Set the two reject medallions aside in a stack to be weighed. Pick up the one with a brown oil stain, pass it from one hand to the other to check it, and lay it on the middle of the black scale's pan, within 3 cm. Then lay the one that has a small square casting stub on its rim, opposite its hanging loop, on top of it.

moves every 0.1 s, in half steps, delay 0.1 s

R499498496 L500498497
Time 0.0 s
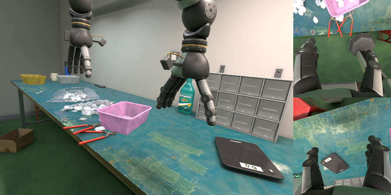C512 R525532345501600499436501577126t500425645i523574647m500574647r477574647e522452269 L437516389501600499564499423126t500576645i523426647m500426647r477426647e376434344

Li500498499r500498499
Li500490495r500490495
Li500486493r500486493
Li500480489r500480489
Li500485491r500485491
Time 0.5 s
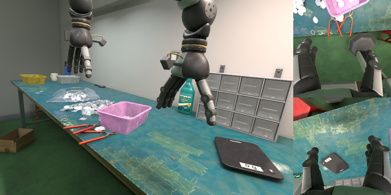C512 R525532344501600499436501577126t500425645i523574647m500574647r477574647e522452269 L437516389501600499564499423126t500576645i523415642m500426647r477415642e376434344

Li500487491r500487491
Li500491493r500491493
hold
hold
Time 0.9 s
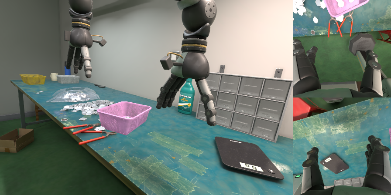C512 R525532344501600499436501577126t500425645i523574647m500574647r477574647e522452269 L437516389501600499564499423126t500576645i523399631m500426647r477399631e376434344

L494504502500502500500t500496500m500504500
L484514509500504500500t500493500m500507500
L472528523500508500500t500490500m500510500
L459544535500512500500t500489500m500510500
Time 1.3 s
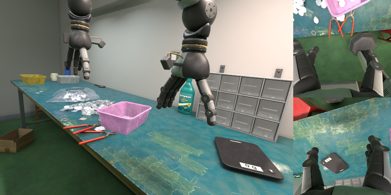C512 R525532344501600499436501577126t500425645i523574647m500574647r477574647e522452269 L435518391501600499562499421121t500571645i523398630m500432647r477398630e375435345

L449554542503512500500t500491500m500511500
L448554545503512500500t500492500m500511500
L449554542500514500500t500494500m500511500
R500498497 L449554542500514500500t500494500m500511500e499518518
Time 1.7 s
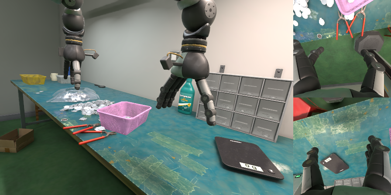C512 R525532344501600499436501577126t500425645i523574647m500574647r477574647e522452269 L424530401501600499554499416097t500560646i523398630m500445647r477398630e372440348

L450554544503514500500t500494499m500511497e532480499
L450554544503514500500t500493499m500511493e566452492
L449550542503514500500t500492499m500511488e582456500
L450550544503514500500t500491499m500510487e578478515
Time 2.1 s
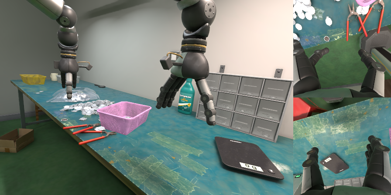C512 R525532345501600499436501577126t500425645i523574647m500574647r477574647e522452269 L413543412500600499544499410075t500553645i523398630m500460642r477398630e378437349

L448552545502514499500t500491496m500510491e573500529
L450554544502514499500t500490492m500504495e563516539
L453558541503514500500t500491489m500503498e553530546
L460562534503514500500t500491487m500503499e541542549
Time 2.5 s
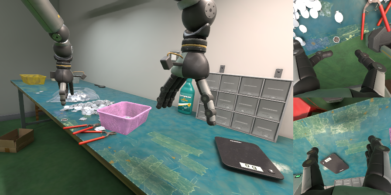C512 R525532345501600499436501577126t500425645i523574647m500574647r477574647e522452269 L402555422500600499534499406053t500541640i523398630m500470631r477398630e394435354

L474558522502512499500t500491491e528542542
L490544507502506499500t500494498m500503499e514532529
L499526498t500497503i500502501m500510496r500502501
L502506496503502500500t500503501i500499499m500500501r500499499
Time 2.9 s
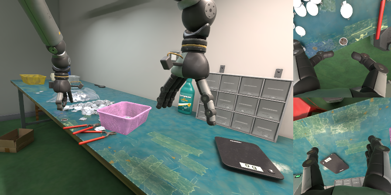C512 R525532345501600499436501577126t500425645i523574647m500574647r477574647e522452269 L398567427500600500528500404040t500532630i523398630m500473630r477398630e400443362

Lt500500498m500498501
L500496497500500500500t500498497
hold
hold
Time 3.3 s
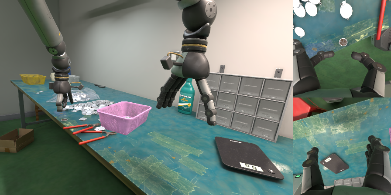C512 R525532345501600499436501577126t500425645i523574647m500574647r477574647e522452269 L398568426500600500527500404040t500531629i523399631m500474630r477399631e400443363

Ri500503499r500503499 Lt500494498i500500499m500507497r500500499
Ri500511495r500511495 Lt500489496i500503502m500515494r500503502
Ri500517491r500517491 Lt500486495i500506505m500519491r500506505
Ri500521487r500521487 Li500506504m500513494r500506504
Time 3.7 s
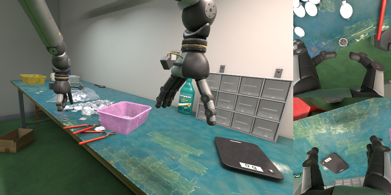C512 R525532345501600499436501577126t500425645i523580644m500574647r477580644e522452269 L398568426500600500527500404024t500524627i523403634m500483626r477403634e400444363

Ri500516489r500516489 Lt500494498i500504503m500506498r500504503
Ri500511492r500511492 Lt500498500i500503502m500501502r500503502
Ri500507495r500507495 Li500501501m500499502r500501501
hold
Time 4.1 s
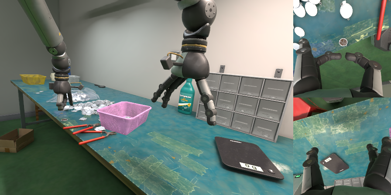C512 R525532345501600499436501577126t500424645i523599632m500574647r477599632e522452269 L398568426500600500527500404007t500516625i523411640m500491624r477411640e400444363

Ri500502498r500502498
Lt500504504i500486489m500491507r500486489
Ri500501499r500501499 Lt500507504m500487507
Ri500502498r500502498 Lt500510503m500486505
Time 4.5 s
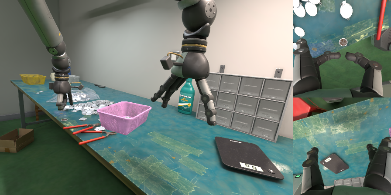C512 R525532345501600499436501577126t500424645i523599632m500574647r477599632e522452269 L398568426500600500527500404013t500518627i523405636m500487628r477405636e400444363

Lt500511502m500488501
Ri500504496r500504496 Lt500508502
Ri500504496r500504496 Lm500496500
Lt500502501
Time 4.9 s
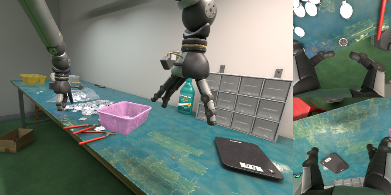C512 R525532345501600499436501577126t500424645i523599632m500574647r477599632e522452269 L398568426500600500527500404037t500528629i523398630m500473630r477398630e400444363

Lt500501499
Rt500503500i500503497m500498500r500503497 L500504497t500500499
Rt500506500m500494500 L503518498500498500500
Rt500509500m500491500 L508536497500494500500
Rt500510500m500490500 L510552497500494500500
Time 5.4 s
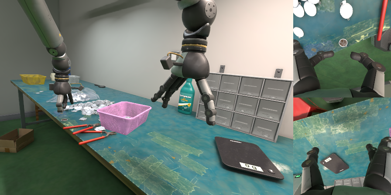C512 R525532345501600499436501577126t500427645i523599632m500571647r477599632e522452269 L398570426500600500528500404038t500529629i523398630m500473630r477398630e400445364

Rt500510500m500490500 L506554498500494500500
Rt500508500m500490500 L503542498
Rt500506499m500489499 L500526497
Rt500506499m500489499
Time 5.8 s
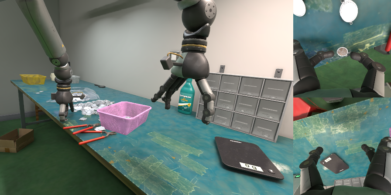C512 R525532345501600499436501577102t500439646i523599633m500558647r477599633e522452269 L400581426500600500532500405039t500529629i523398630m500473630r477398630e400452369

Rt500506500m500489500
Rt500507500m500490500 Lt500500501
Rt500508500m500489500
Rt500509500m500495500 Lm500499501
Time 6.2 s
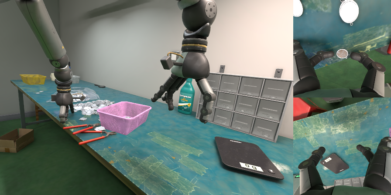C512 R525532345501600499436501577083t500445645i523599633m500545647r477599633e522452269 L400582426500600500532500405038t500529628i523398630m500473630r477398630e400453369

Rt500509499m500495500
R498498494t500509499m500495500
Rt500509500
Rt500509500 Lt500500501
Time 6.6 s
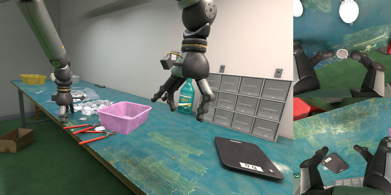C512 R525532344501600499436501577066t500455645i523599633m500538646r477599633e522452269 L400582426500600500532500405038t500529628i523398630m500473630r477398630e400453369

Rt500503500i500503497m500492499r500503497
Ri500504496m500499500r500504496 Lm500499502
Rt500502500i500504496m500501500r500504496 Lt500499501m500500501
Rt500503500i500504496r500504496 Lt500496501m500504501
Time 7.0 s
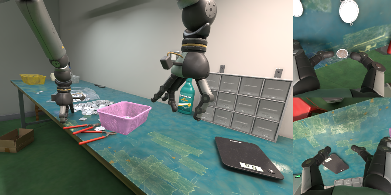C512 R525532344501600499436501577055t500461645i523598633m500533646r477598633e522452269 L400582426500600500532500405038t500529629i523398630m500473630r477398630e400453369

Lt500495500m500505500
hold
Lm500505500
Ri500504496r500504496 L499502498t500498500m500505500
Lt500498500
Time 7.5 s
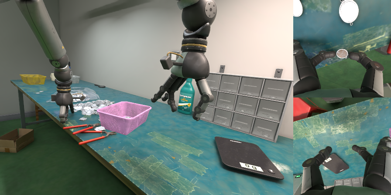C512 R525532344501600499436501577054t500463645i523598633m500534646r477598633e522452269 L400582426500600500532500405030t500525629i523398630m500478630r477398630e400453369

Lt500497501m500504501
Lt500497501m500504501
Ri500504496r500504496 Lt500501501m500501501
Lt500499500m500502499
Lt500498499i500504503m500505498r500504503
Li500507506m500504498r500507506
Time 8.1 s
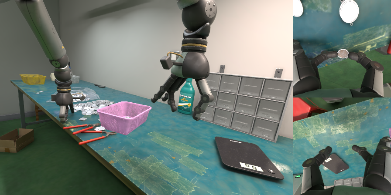C512 R525532344501600499436501577054t500463645i523597634m500534646r477597634e522452269 L400582426500600500532500405024t500524628i523398630m500482630r477398630e400453369

Lt500496499m500505498
Ri500504496r500504496 Li500506505r500506505
Li500507506r500507506
hold
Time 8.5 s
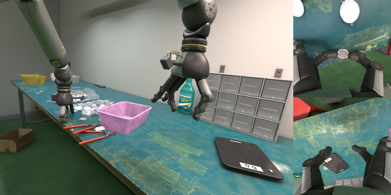C512 R525532344501600499436501577054t500463645i523597634m500534646r477597634e522452269 L400582427500600501532501405023t500524628i523401633m500482630r477402633e400453369

hold
Ri500504497r500504497
hold
R494498499503496500500 L501494492496500498500i500505504r500505503
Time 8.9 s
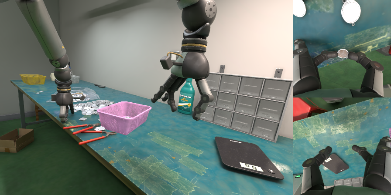C512 R525532344501600499436501577054t500463645i523598633m500534646r477598633e522452269 L399582427499600502532502405023t500523629i523404635m500482630r477404635e401452369

R490496503507490503500i500504496r500504496 L501482492
R481492509511482505500e509490486 L501464492493500497500
R473488514516474505500i500504497r500504497e515490484 L503446493492498496500
R469486518519470506500i500502498r500502498e520496483 L522436489491498494500
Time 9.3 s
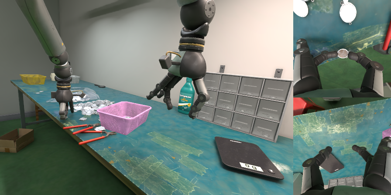C512 R522531347498600505429495570054t500463645i523599632m500534646r477599632e524451267 L400577426501600499532498405023t500523629i523409638m500482630r477413641e400450367

R467488519521470505500i500504497r500504497 L544434478488498494500
R467488519521470502500 L565440470485496493500
R467488519523472501500i500501499r500501499 L576448465483496493500
R465488520523472501500 L583450462481496491500
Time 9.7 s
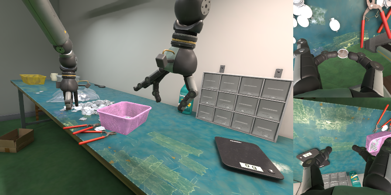C512 R515529352493598519415484550054t500463645i523602629m500535646r477602629e529449262 L411563421506599489534488407023t500523629i523409639m500482630r477414642e401443362

R467488519522470499500i500501499r500501499 L582452460481496491500
R469488518522470499500 L581452461483496493500
R467488519524472500500 L581452461483496493500
R468488521524472500500 L582452460483496490500
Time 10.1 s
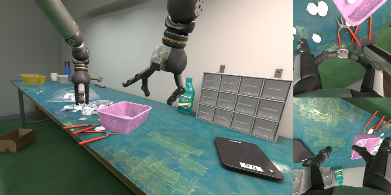C512 R507526357488594533406478527054t500463645i523601631m500535646r477601631e533449259 L429553413511596476536474410023t500523629i523409639m500482630r477414642e403439359

R468488521523472498500 L582452460483496490500
R467488519523472498500 L582454460483496493500
R469488518523472498500 L581454461483496493500
R470488520523472498500 L582454463484496492500
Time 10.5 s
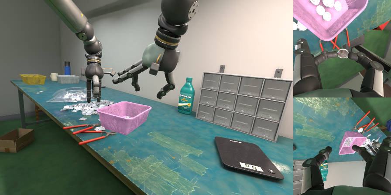C512 R500524363481587546403477502054t500463645i523601631m500535646r477601631e537451257 L447543404518592464537460416023t500523629i523409639m500482630r477414642e404437358

R468488521523472498500e507508500 L583452462483496490500
R466488522525474497500 L582452460481496491500
R468488521525474494500 L579454460483496493500
R466494522525474494500 L581462458481496491500
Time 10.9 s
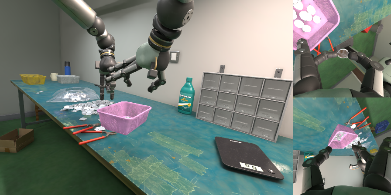C512 R493522368473579555404482478054t500463645i523601631m500535646r477601631e538452257 L465533396524585453536448423023t500523629i523409639m500482630r477414642e403439359

R468498523527476493500 L580474454481496491500
R465516537527480493500 L557496459483496493500
R462534550527482493500 L528516467488496494500
R467538546520486493500e482538540 L509518481492498496500
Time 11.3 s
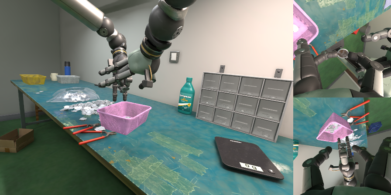C512 R486524376467569564409494460054t500463645i523601631m500535646r477601631e539457259 L480529387529577443536436432023t500523629i523409639m500482630r477414642e403444363

R477530534514490495500e484528532
R490516517
L501498494
hold
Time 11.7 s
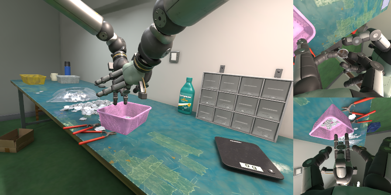C512 R481529384465564568411500454054t500463645i523601631m500535646r477601631e536462266 L480531385530575442535434433023t500523629i523409639m500482630r477414642e402446365

hold
hold
hold
hold
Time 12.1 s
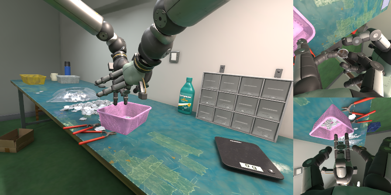C512 R481529383465564568411500454054t500463645i523601631m500535646r477601631e536463266 L481531385530575442535434433023t500523629i523409639m500482630r477414642e402446365

L499496496
hold
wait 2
R500502497t500503500m500498500
R502504496t500505500m500495500
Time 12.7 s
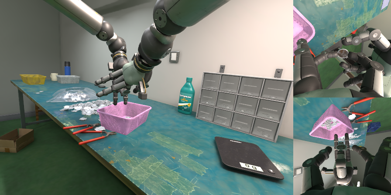C512 R481529383464564568411500454054t500463645i523601631m500535646r477601631e536463266 L480531385530575442535434433023t500523629i523409639m500482630r477414642e402446365

R502502496
Rt500505500m500496500
R500498497t500505500m500496500
Rt500502500m500499500
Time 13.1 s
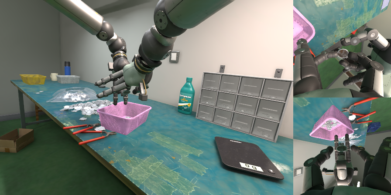C512 R482530383464564568411500454045t500467645i523601631m500530646r477601631e536463266 L481531385530575442535434433023t500523629i523409639m500482630r477414642e402446365

Rt500503499i500501499m500495499r500501499
Rt500502500i500502498m500499500r500502498
Rm500498500
Ri500502498m500500501r500502498
R501498494t500503500m500496500
Rt500505500m500496500
Rm500495500
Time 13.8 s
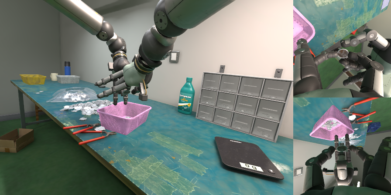C512 R482530383464564568411500454037t500472645i523600631m500526646r477600631e537463266 L481531385530575442535434433023t500523629i523409639m500482630r477414642e402446365

Rt500505500m500496500
Rt500501500m500499500
Rt500504499i500501499m500494498r500501499
Rt500506498i500497502m500490497r500497502
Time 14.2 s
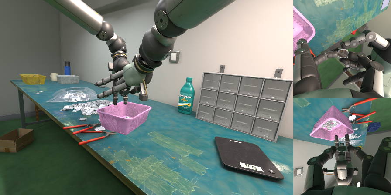C512 R482530383464564568411500454028t500476645i523600632m500522646r477600632e537463266 L481531385530575442535434433023t500523629i523409639m500482630r477414642e402446365

Ri500494505r500494505
Ri500494505r500494505
Rt500506499i500496503r500496503
Ri500496503r500496503
hold
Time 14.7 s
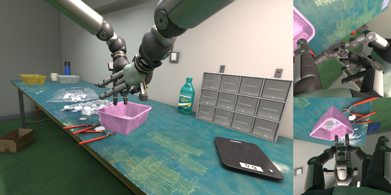C512 R482530383464564568411500454026t500477645i523592638m500520646r477592638e537463266 L481531385530575442535434433023t500523629i523409639m500482630r477414642e402446365

Rt500504499m500494499
Rt500501499i500501499m500498499r500501499
Rt500499500m500500499
Rm500501500
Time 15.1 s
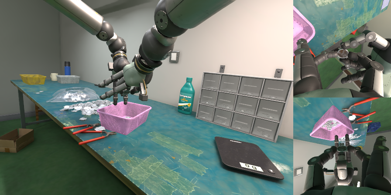C512 R482530383465564568411500454027t500477645i523589640m500521646r477589640e537463266 L481531385530575442535434433023t500523629i523409639m500482630r477414642e402446365

Rt500499500i500503498r500503498
Rt500499500m500501500
Rt500498500
R499496498t500499500
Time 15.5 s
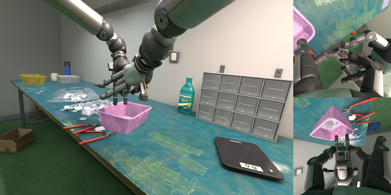C512 R482530383465564568411500454029t500476645i523590639m500523646r477590639e537463266 L481531385530575442535434433023t500523629i523409639m500482630r477414642e402446365

Ri500503498r500503498
Rt500499500i500506496m500501500r500506496
hold
Ri500504496r500504496
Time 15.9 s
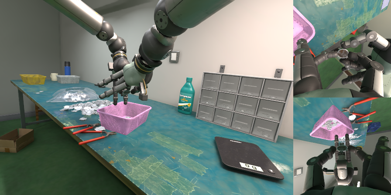C512 R482530383465564568411500454031t500474645i523594636m500523646r477594636e537463266 L481531385530575442535434433023t500523629i523409639m500482630r477414642e402446365

Ri500504497r500504497
Rt500502500i500508493m500500501r500508493
Rt500505500m500496501
R499500498
Rt500502500m500497499
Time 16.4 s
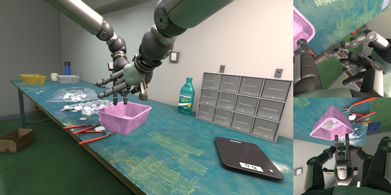C512 R482530383465564568411500454030t500476645i523599633m500523647r477599633e537463266 L481531385530575442535434433023t500523629i523409639m500482630r477414642e402446365

Rt500504498i500501499m500493497r500501499
R500498497t500506498i500497503m500490496r500497503
Ri500494505m500491497r500494505
Rt500506498i500493505m500491497r500493505
Ri500494505m500491498r500494505
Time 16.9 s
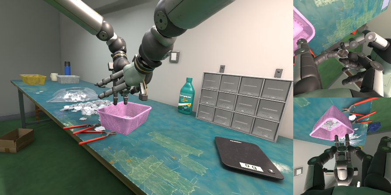C512 R482530383464564568411500454026t500478645i523595635m500521646r477595635e536463266 L481531385530575442535434433023t500523629i523409639m500482630r477414642e402446365

hold
Ri500495503r500495503
hold
hold
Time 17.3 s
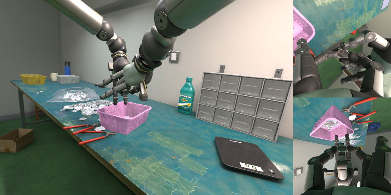C512 R482530383464564568411500454025t500478644i523589640m500521646r477589640e537463266 L481531385530575442535434433023t500523629i523409639m500482630r477414642e402446365

Ri500496502r500496502 Lt500498499m500502499r500497498
Ri500496502r500496502 Lt500499500m500501500r500499500
Ri500495502r500495502 Lt500501500m500499500
Ri500496502r500496502
Ri500496502r500496502 Lt500502500m500498500
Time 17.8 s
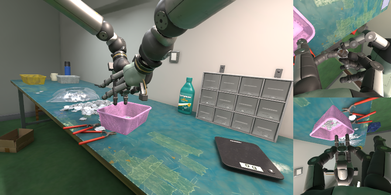C512 R482530383464564568411500454025t500478644i523583643m500521647r477583643e537463266 L481531385530575442535434433023t500523629i523409639m500482630r477414642e402446365

Ri500496502r500496502 Lt500504500i500495496m500495500r500493496
Lt500507501i500494496m500492500r500490493
Lt500508501i500492494m500490500r500492494
Lt500506501i500493494r500495496
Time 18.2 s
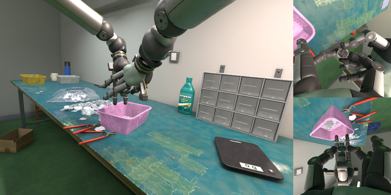C512 R482530383465564568411500454025t500478644i523579645m500521647r477579645e537463266 L481531385530575442535434433031t500526629i523407637m500477631r477408638e402446365

Li500494495r500494495
Lt500501500i500496496r500493494
Lt500500499i500497497
L496490501501498502500
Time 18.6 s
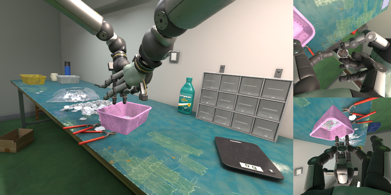C512 R482530383465564568411500454025t500478644i523578645m500521647r477578645e537463266 L481531385530575442535434433044t500532629i523398630m500470631r477401632e402446365

L491476511504496505500i500496496
L479474525505492511500i500496496r500499499
L461484535506486515500
R509500496 L446502544510480520500
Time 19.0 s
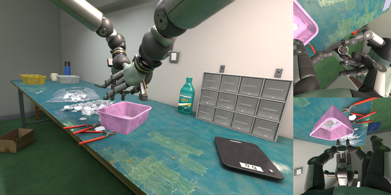C512 R482530383464564568411500454025t500478644i523578645m500521647r477578645e537463266 L478528389529578444540437433044t500532629i523401632m500470631r477398630e403444363

R526504496500504500500 L434524548511478522500
R551510492498510501500 L428538547514476522500
R579518492496514501500 L428542547515474521500e500500500
R595522491494516502500 L428542547515474521500
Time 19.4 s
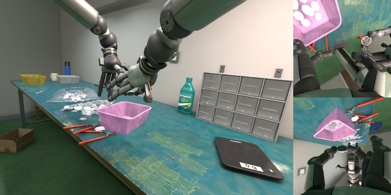C512 R488532383467565569410499457025t500478644i523578645m500521647r477578645e539464264 L465532400525586455560450437044t500532629i523401632m500470631r477397629e403440360

R599522490494518502500 L425542547515474521500
R599522490496518501500e526514481 L425542547515472521500
R597522491497518502500e521512482 L430542546515472521500e497514512
R599522490497518502500 L428542547515472521500e493522517
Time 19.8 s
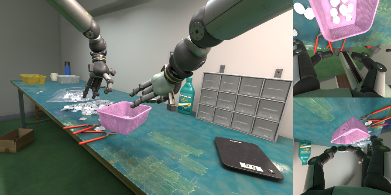C512 R509537381475567570405497469025t500478644i523578645m500521647r477578645e546467259 L449542411519593469578467447044t500532629i523401632m500470631r477397629e402441361

R599524490497518502500 L428542547516474518500
R599524490498518501500 L428542547516472518500
R599522490498518501500 L427542546517472517500
R600522492497520502500 L435548543519472516500
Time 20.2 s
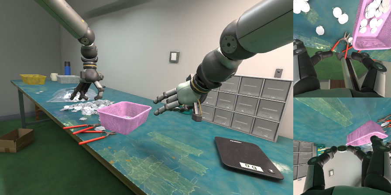C512 R531543379483568571402494482025t500478644i523578645m500521647r477578645e551470255 L433553423510598483592484463044t500532629i523401632m500470631r477397629e400445364

R597522491497518502500 L444556536518472514500
R597522491498518501500 L460556524515476511500
R597522491498518501500e506520498 L481548509513484508500
R599522490500518500500e504522502 L497530500508490504500
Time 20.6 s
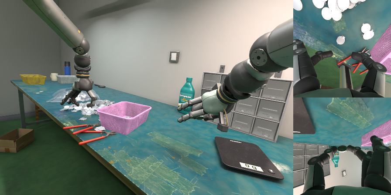C512 R553548377492570571400492496025t500478644i523578645m500521647r477578645e555476252 L420565431502600497598497481044t500532629i523401632m500470631r477397629e398450367

R598520488501518502500e505528504 L502512496504496502500
R599522490501520502500
R597522491501520502500
R591532493501520502500
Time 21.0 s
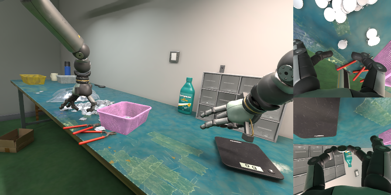C512 R576554376501570571401491510025t500478644i523578645m500521647r477578645e556481252 L420570432500600500599500486044t500532629i523401632m500470631r477397629e398452368

R586544499501522502500
R561546505501518502500
R527542507503512500500
R505530506503508500500
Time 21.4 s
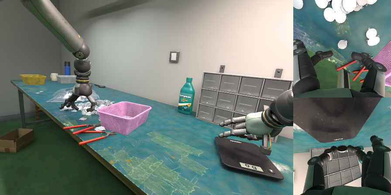C512 R594563376510570571404489524025t500478644i523578645m500521647r477578645e555491256 L420570432500600500599500486044t500532629i523401632m500470631r477397629e398452368

R498512501
hold
hold
hold
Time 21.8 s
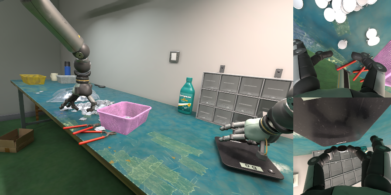C512 R595567377512569571405489528025t500478644i523578645m500521647r477578645e554495258 L420569432500600500599500486044t500532629i523401632m500470631r477397629e398452368

R499508496 L499512498500496500500
R499516496 L499526498500494500500
R498522497 L499540498500492500500
R498522497500502500500 L500546500500490500500
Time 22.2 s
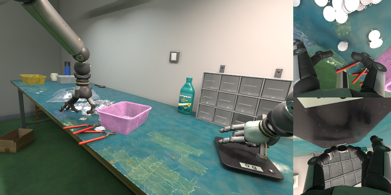C512 R595570377512569571405489528025t500478644i523578645m500521647r477578645e554496258 L420574432500600500599500489044t500532629i523401632m500470631r477397629e398454369

R498518494 L499540498500492500500
R496512495 L500528497502494499500
R499506496 L500512497
R499500496 Li500495495
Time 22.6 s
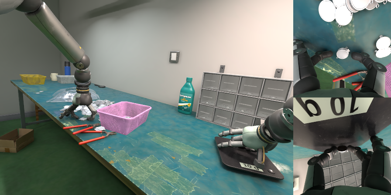C512 R594574376513569571405489529025t500478644i523578645m500521647r477578645e553499258 L420582432500600500600500494044t500531628i523401632m500470630r477397629e398460373

Li500494495
Rt500504499m500492497 Lt500500501i500494494
Ri500501500m500493498r500501500 Lt500497501i500497497m500501501
Rt500501500i500501500m500498500r500501500 L500496497t500494501m500504501
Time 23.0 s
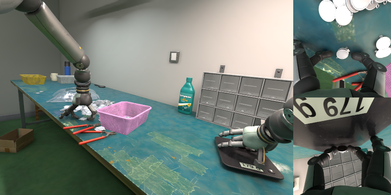C512 R594574376513569571405489529025t500478644i523578645m500521646r477578645e553499259 L420582432500600500600500494044t500531628i523399630m500470630r477397629e398460373

Rt500499500i500499500m500501500r500499500 L500494497
Ri500499500r500499500 L499494498m500505500
Rt500498500 Lt500497500m500505500
Rt500498500m500500499 Li500497497m500505500
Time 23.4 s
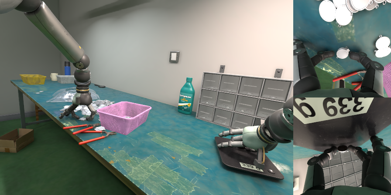C512 R594574376513569571405489529028t500478644i523578645m500523647r477578645e553499259 L420581432500600500600500494034t500526629i523400632m500474631r477397629e398460373

Rt500496500m500503500 Lt500498500m500505500
Rt500491501i500507496m500507500r500508496 Lt500497500m500505500
Rt500488501i500512494m500507500r500514492 Lm500505500
Rt500488501i500519488m500505500r500514492 Lt500496499m500505500
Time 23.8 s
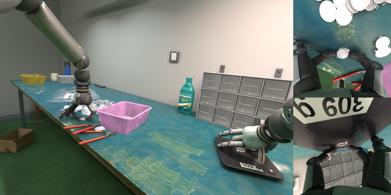C512 R594574376513569571405489528035t500475644i523581643m500527647r477582643e553499259 L420581432500600500600500494026t500524630i523401632m500480631r477397629e398460372

Rt500488501m500502500r500513491 Lt500500499m500502499
Ri500512491r500511492 Lt500498498i500499499m500504497r500504504
Rt500492501r500509493 L500498497i500502502m500505497r500506505
Ri500505496r500506495 Lt500496498i500504503m500506498r500506505
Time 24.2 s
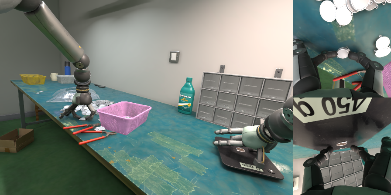C512 R594573377513569571405489528046t500467644i523599632m500530647r477598633e553499259 L420581432500600500600500494024t500524629i523402633m500482630r477399630e398460372

Li500504503m500505499r500506505
Li500504503r500506505
R500498497t500493501m500502500r500501499 L500496497i500506504r500506505
R500490497 L500490497r500504503
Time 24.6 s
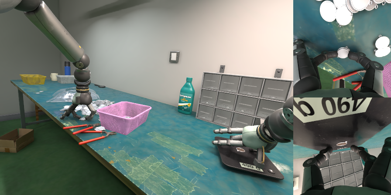C512 R594573376513569571405489528048t500465645i523602630m500530647r477602630e553499259 L420581432500600500600500494023t500523629i523405635m500482630r477405635e398460372

R500478497 L500484497
R499462496500500500500t500501500 L500478497i500506504r500502502
R499456496t500505500 L498472497
R499458496t500506500 L498470497i500505503
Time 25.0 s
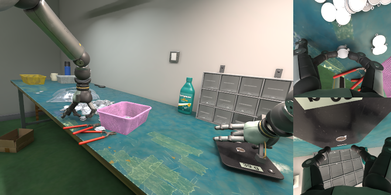C512 R594568376513569571405489529054t500460645i523602629m500532647r477602629e554496258 L420578432500600500600500494023t500523629i523411640m500482631r477408638e398458371

R499472496 L500476497
R500486497 L500488497
hold
L499498498i500502501
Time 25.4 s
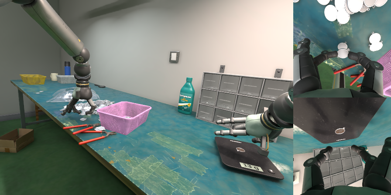C512 R595563376513570571405489529049t500465646i523602629m500532647r477602629e554492257 L420574432500600500600500494023t500523629i523415642m500482631r477410640e397456370

R498498497
R495488496500498500500 L499486498499502498500
R491472494499492498500 L500468497496506498500
R468460494499486498500e501468494 L512448489492514496500
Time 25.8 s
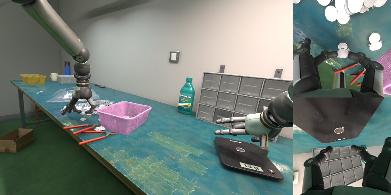C512 R594562377512570571404489527049t500465646i523602629m500532647r477602629e554492257 L420572432501600499600499493023t500523629i523416643m500482631r477410640e397455370

R434454494499482498500e503454488 L533432474487522492500
R410456491499482498500e504450482 L551428461485528489500
R401460490499482498500 L562436453485530486500
R398462492499480498500 L570446449484530485500
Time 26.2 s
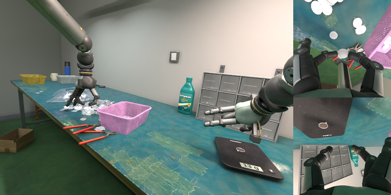C512 R579553376504570571402491515049t500465646i523602629m500532647r477602629e556482253 L428559426506599489597491476023t500523629i523416643m500482631r477410640e399448366

R399462494500480497500 L571450448484530482500
R401464493502482499500 L570454449486528481500
R398464492502482499500 L571452448486530481500
R398462492502482499500e487468502 L570454447487530482500
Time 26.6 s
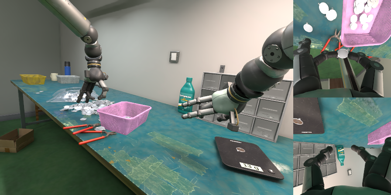C512 R556545375495570571400492501049t500465646i523602629m500532647r477602629e556474250 L444548415516596476587475457023t500523629i523416643m500482631r477410640e400443362

R398462492502480499500e484466505 L571454448487528482500
R400464491502480499500 L570454449486528481500
R398464492502480499500 L571454448485528479500
R399464494502482499500 L571456448488528479500
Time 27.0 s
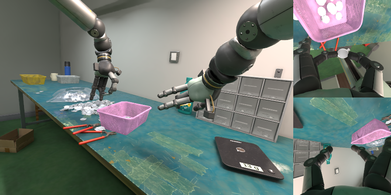C512 R533537374486569571401494486049t500465646i523602629m500532647r477602629e553466249 L460538403522590462571459442023t500523629i523416643m500482631r477410640e402441361

R399462494503482498500 L570454449489528478500
R397462491503482498500e476476515 L568460448488528477500
R397462491503482498500e473474514 L563474447488526474500
R399466494504480499500e474482519 L548494453491520477500
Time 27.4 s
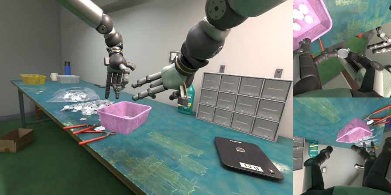C512 R511529373478568570404496473049t500465646i523602629m500532647r477602629e549461251 L475529392526582449549443434023t500523629i523416643m500482631r477410640e404442362

R397468498504480499500e472486523 L529514464493514483500
R404484510506482498500e469498535 L514520478495508489500
R415510532507482500500e463518551 Lt500497499i500501500m500506497
R438528540506484501500
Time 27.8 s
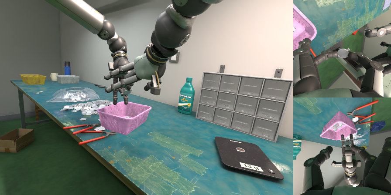C512 R489525376469566569409499459049t500465646i523602629m500532647r477602629e543457257 L481531386530576443536435433023t500523629i523417643m500482631r477410640e402446365

R466530535504490499500
R485520521
R495508506
hold
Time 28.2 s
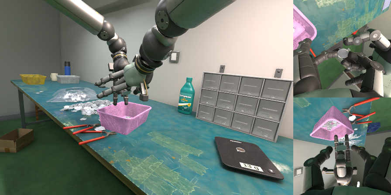C512 R482531383464564568411500454049t500465646i523602629m500532647r477602629e537463265 L481532386530576443536435433023t500523629i523418643m500482630r477410640e402447365

hold
hold
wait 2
R502496499
hold
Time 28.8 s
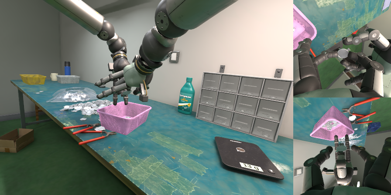C512 R482531383465564568411500454049t500465646i523602629m500532647r477602629e537463266 L481532386530576443536435433023t500523629i523418643m500482630r477410640e402447365

hold
hold
R497498500t500504499m500496500
R496500501t500506499m500495500
Rm500495500
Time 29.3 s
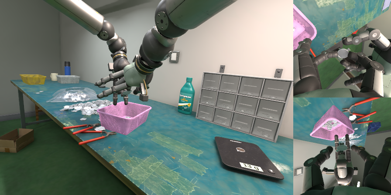C512 R482531383465564568411500454046t500467645i523602629m500530647r477602629e537463266 L481532386530576443536435433023t500523629i523418643m500482630r477410640e402447365

Rt500505500m500496500
Rt500503500i500499501m500495499r500499501
Rt500501500i500501500m500499500r500501500
Rt500501500m500498500
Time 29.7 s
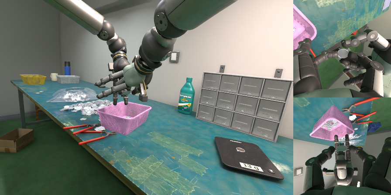C512 R482531383465564568411500454036t500472645i523602630m500525646r477602629e537464266 L481532386530576443536435433023t500523629i523418643m500482630r477410640e402447365

R499498498m500501500
Rt500501500m500499500
Rt500505500m500496500
hold
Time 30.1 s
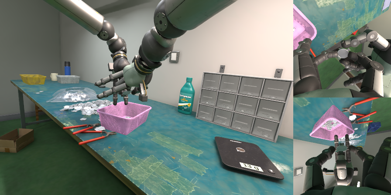C512 R482531384465564568411500454035t500472645i523602630m500525646r477603629e536464266 L481532386530576443536435433023t500523629i523418643m500482630r477410640e402447365

R499498498t500505500m500496500
Rt500501500m500499500
Rt500503499i500499500m500495498r500498502
Rt500505498i500496503m500491497r500494505
Ri500493506r500494505
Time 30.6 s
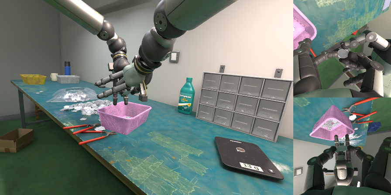C512 R482531384465564568411500454028t500476645i523601631m500521646r477603629e536464266 L481532386530576443536435433023t500523629i523418643m500482630r477410640e402447365

Rt500506499i500494505m500491498r500494505
R500498497i500496503m500492498r500494505
Ri500496502r500494505
Rt500506498i500497502r500493505 Lt500498499m500504498r500499499
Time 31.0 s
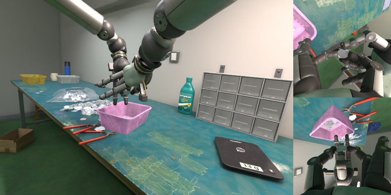C512 R482531384465564568411500454026t500477645i523592638m500520646r477596635e536464266 L481532386530576443536435433023t500523629i523418643m500482630r477410640e402447365

Ri500497502 Lt500499500m500501499
Ri500495503 Lt500501500m500499500r500499500
Ri500496502r500497502 Lr500498499
Lt500502500m500499500
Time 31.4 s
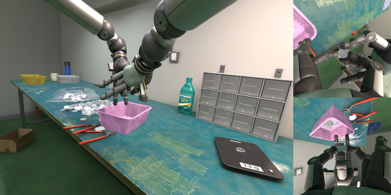C512 R482531384465564568411500454025t500477645i523588641m500520646r477589640e536464266 L481532386530576443536435433023t500523629i523418643m500482630r477413641e402447365

Ri500497501r500497501 Lt500502500i500496498m500496500r500497498
Ri500496502m500491497r500499500 Lt500505500i500489493m500493500r500492494
Ri500495502r500499501 Lt500507500i500487492m500491500r500493495
Ri500495502r500495502 Lt500505500i500488492
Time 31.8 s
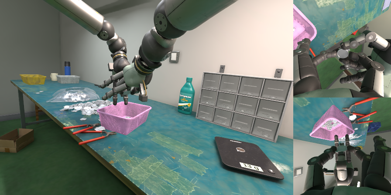C512 R482531384465564568411500454025t500477644i523583643m500520646r477586642e536464266 L481532386530576443536435433029t500525629i523414641m500479630r477408638e402447365

Rr500496502 Li500491494r500496496
Ri500498501r500499500 Li500493494r500496496
Rr500498501 Lr500494495
L499496498i500498498
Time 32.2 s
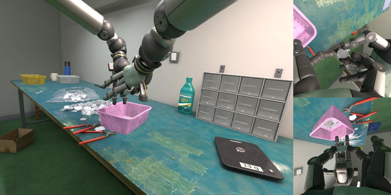C512 R482531384465564568411500454025t500477644i523579645m500520646r477582643e536464266 L481532386530576443536435433040t500530629i523399631m500472630r477403634e402447365

L493484507503502500500i500496496r500497497
L486470518i500496496
L472466533507500503500r500499499
R502498496 L454470546512500506500i500496496r500498498
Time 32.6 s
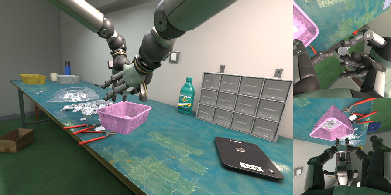C512 R482531384465564568411500454025t500477644i523578645m500520646r477581644e536464266 L479528388530577443536436432041t500531629i523401632m500472630r477400631e402445364

R516502495500502500500 L437480556517500510500i500496496
R538508495498506501500 L428490557521500512500r500496497
R566514492496512501500 L440494546520500510500
R589518490496516501500 L458496531513500508500i500496496r500497497
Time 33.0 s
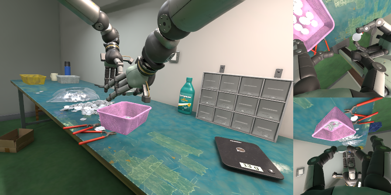C512 R486532384466565568410499456025t500477644i523578645m500520646r477580644e538464265 L466525401525585453540447425041t500531629i523401633m500472630r477400632e404439359

R596522490496516501500 L481498514r500499499
R599524490494518502500e526512481 L494498502
R597522491495518504500e523510481 Li500496496
R599520490497518502500
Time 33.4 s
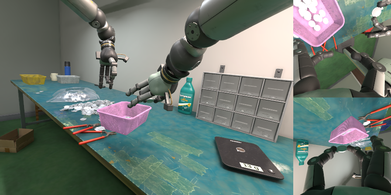C512 R507537382474567569406497467025t500477644i523578645m500520646r477580644e545467260 L461525405522588458541452422041t500531629i523402633m500472630r477397629e406437358

R599522490497518502500
R599522490498518501500 Li500496496
R599522490497518500500
R599522490497518502500
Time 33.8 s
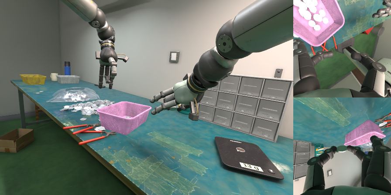C512 R529542380482568571402494480025t500477644i523578645m500520646r477580644e551470255 L461525405522588458541452422041t500531629i523402633m500472630r477397629e406437358

R599520490497518502500
R596520490498518501500e509518496 Li500496496
R599522490498520501500
R599522490498520501500
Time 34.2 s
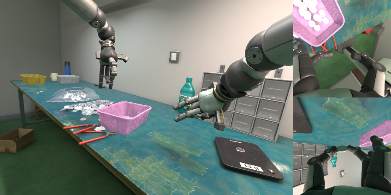C512 R551548378491570571400493494025t500477644i523578645m500520646r477580644e554474253 L461525405522588458541452422041t500531629i523402633m500472630r477397629e406437358

R596522490500518503500
R599522490501518502500 Li500496496
R599522490501518502500
R595526491501520502500
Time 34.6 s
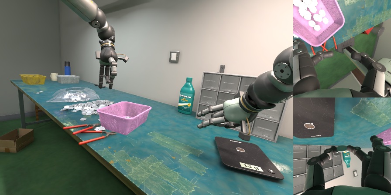C512 R573553376500570571401491508025t500477644i523578645m500520646r477580644e556481252 L461525405522588458541452422041t500531629i523402634m500472630r477397629e406437358

R589536497501522502500
R577546501503520500500
R544546505503516500500 Li500496496
R515538507503512500500
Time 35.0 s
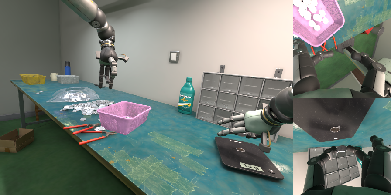C512 R593562375509570571403489523025t500477644i523578645m500520646r477580644e555490256 L461525405522588458541452422041t500531629i523403634m500472630r477397629e406437358

R499520506
hold
Li500496497
R499498496 L500498497
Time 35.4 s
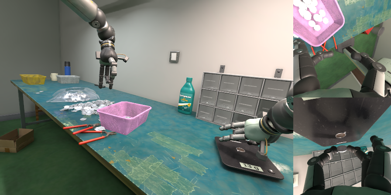C512 R595567377512569571405489528025t500477644i523578645m500520646r477580644e554495258 L461525405522588458541452422041t500531629i523403634m500472630r477397629e406437358

hold
Li500496496
R498502497
R498510497 Li500496497
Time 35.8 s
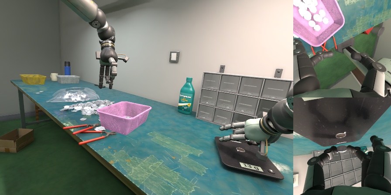C512 R595567377513569571405489528025t500477644i523578645m500520646r477580644e554495258 L461525405522588458541452422041t500531629i523400632m500472630r477397629e406437358

R496516495 Li500498498
R498520494498500501500 Li500496497
R498518494 Li500498498
R496516495 Li500499499
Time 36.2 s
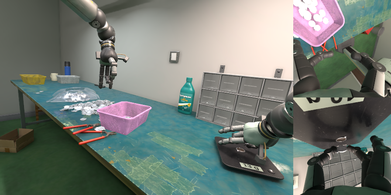C512 R595571377512570571405488528025t500477644i523578645m500520646r477580644e553497258 L461525405522588458541452422041t500531629i523398630m500472630r477397629e406437358

R498510497
Li500498498
hold
R499498496500502500500
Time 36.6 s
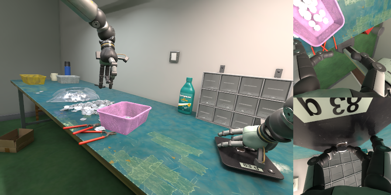C512 R594574376512570571405488528025t500477644i523578645m500520646r477580644e553499259 L461525405522588458541452422041t500531629i523399631m500472630r477397629e406437358

hold
hold
Rt500503500m500495499
Rt500501500m500499500
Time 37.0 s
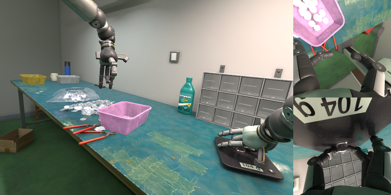C512 R594574376513570570405488529025t500477644i523578645m500520646r477580644e553499259 L461525405522588458541452422041t500531629i523399631m500472630r477397629e406437358

Rt500499500m500501500
hold
Rt500498500m500501500
Rt500498500
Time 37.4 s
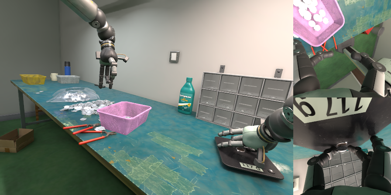C512 R594574376513570570405488529028t500477645i523578645m500522647r477580644e553499259 L461525405522588458541452422041t500531629i523399631m500472630r477397629e406437358

Rt500494500i500502499m500505500r500501499
Rt500489500i500512493m500508500r500511493
Rt500488500i500517491r500514492
Rt500489500i500516490r500513492
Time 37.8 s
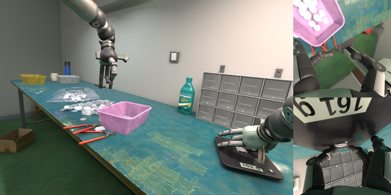C512 R594574376513570570405488529036t500473644i523581644m500526647r477583643e553499259 L461525405522588458541452422041t500531629i523399631m500472630r477397629e406437358

Rt500491500i500513491m500502500r500512491
Ri500505496r500508493
R499494496r500507494
R498482494500500500500t500497501i500504496e498486501
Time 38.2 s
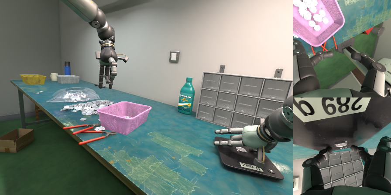C512 R594573376513570570405489529049t500464644i523598634m500530647r477599632e553499259 L461525405522588458541452422041t500531629i523399631m500472630r477397629e406437358

R494466492t500501501i500504497
R492452486t500505501i500504496
R489444478503500498500t500506500 L498498497503500500500
R481440467505500496500i500502498 L499498496
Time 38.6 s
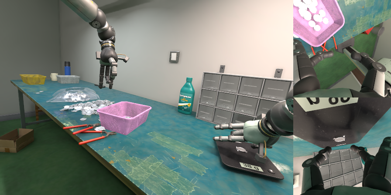C512 R593567375513570570405489529050t500463645i523601631m500530647r477602629e555493256 L461525405522588458541452422041t500531629i523399631m500472630r477397629e406437358

R473438456508500497500
R468436446509500496500e532448428
R471448450509500496500e523456439
R477462462508498497500e514472455
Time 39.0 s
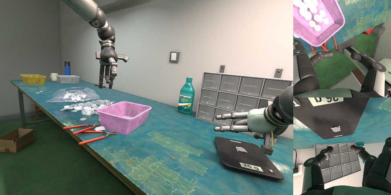C512 R588554367516565574405491528046t500467645i523603629m500530647r477602629e562481242 L461525405522588459541453422041t500531629i523399631m500472630r477397629e406436357

R486480478503498498500e508492477 L499498498
R495490489
R498498497
hold
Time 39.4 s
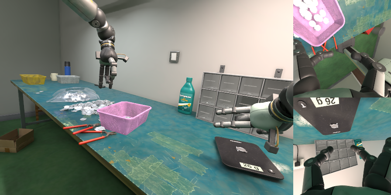C512 R585549361516563576404492527046t500467645i523603629m500530647r477602629e565477235 L461525405522588459541453422041t500531629i523399631m500472630r477397629e406437357

hold
hold
hold
hold
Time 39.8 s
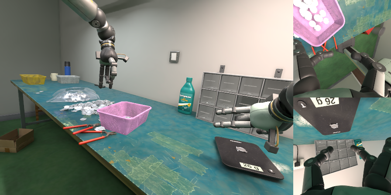C512 R585549361516563576404492527046t500467645i523603629m500530647r477602629e565477235 L461525405522588459541453422041t500531629i523399631m500472630r477397629e406437357

hold
hold
hold
hold
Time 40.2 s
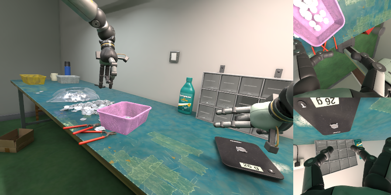C512 R585549362516563576404491527046t500467645i523603629m500530647r477602629e565477235 L461525405522588459541453422041t500531629i523399631m500472630r477397629e406437357

done
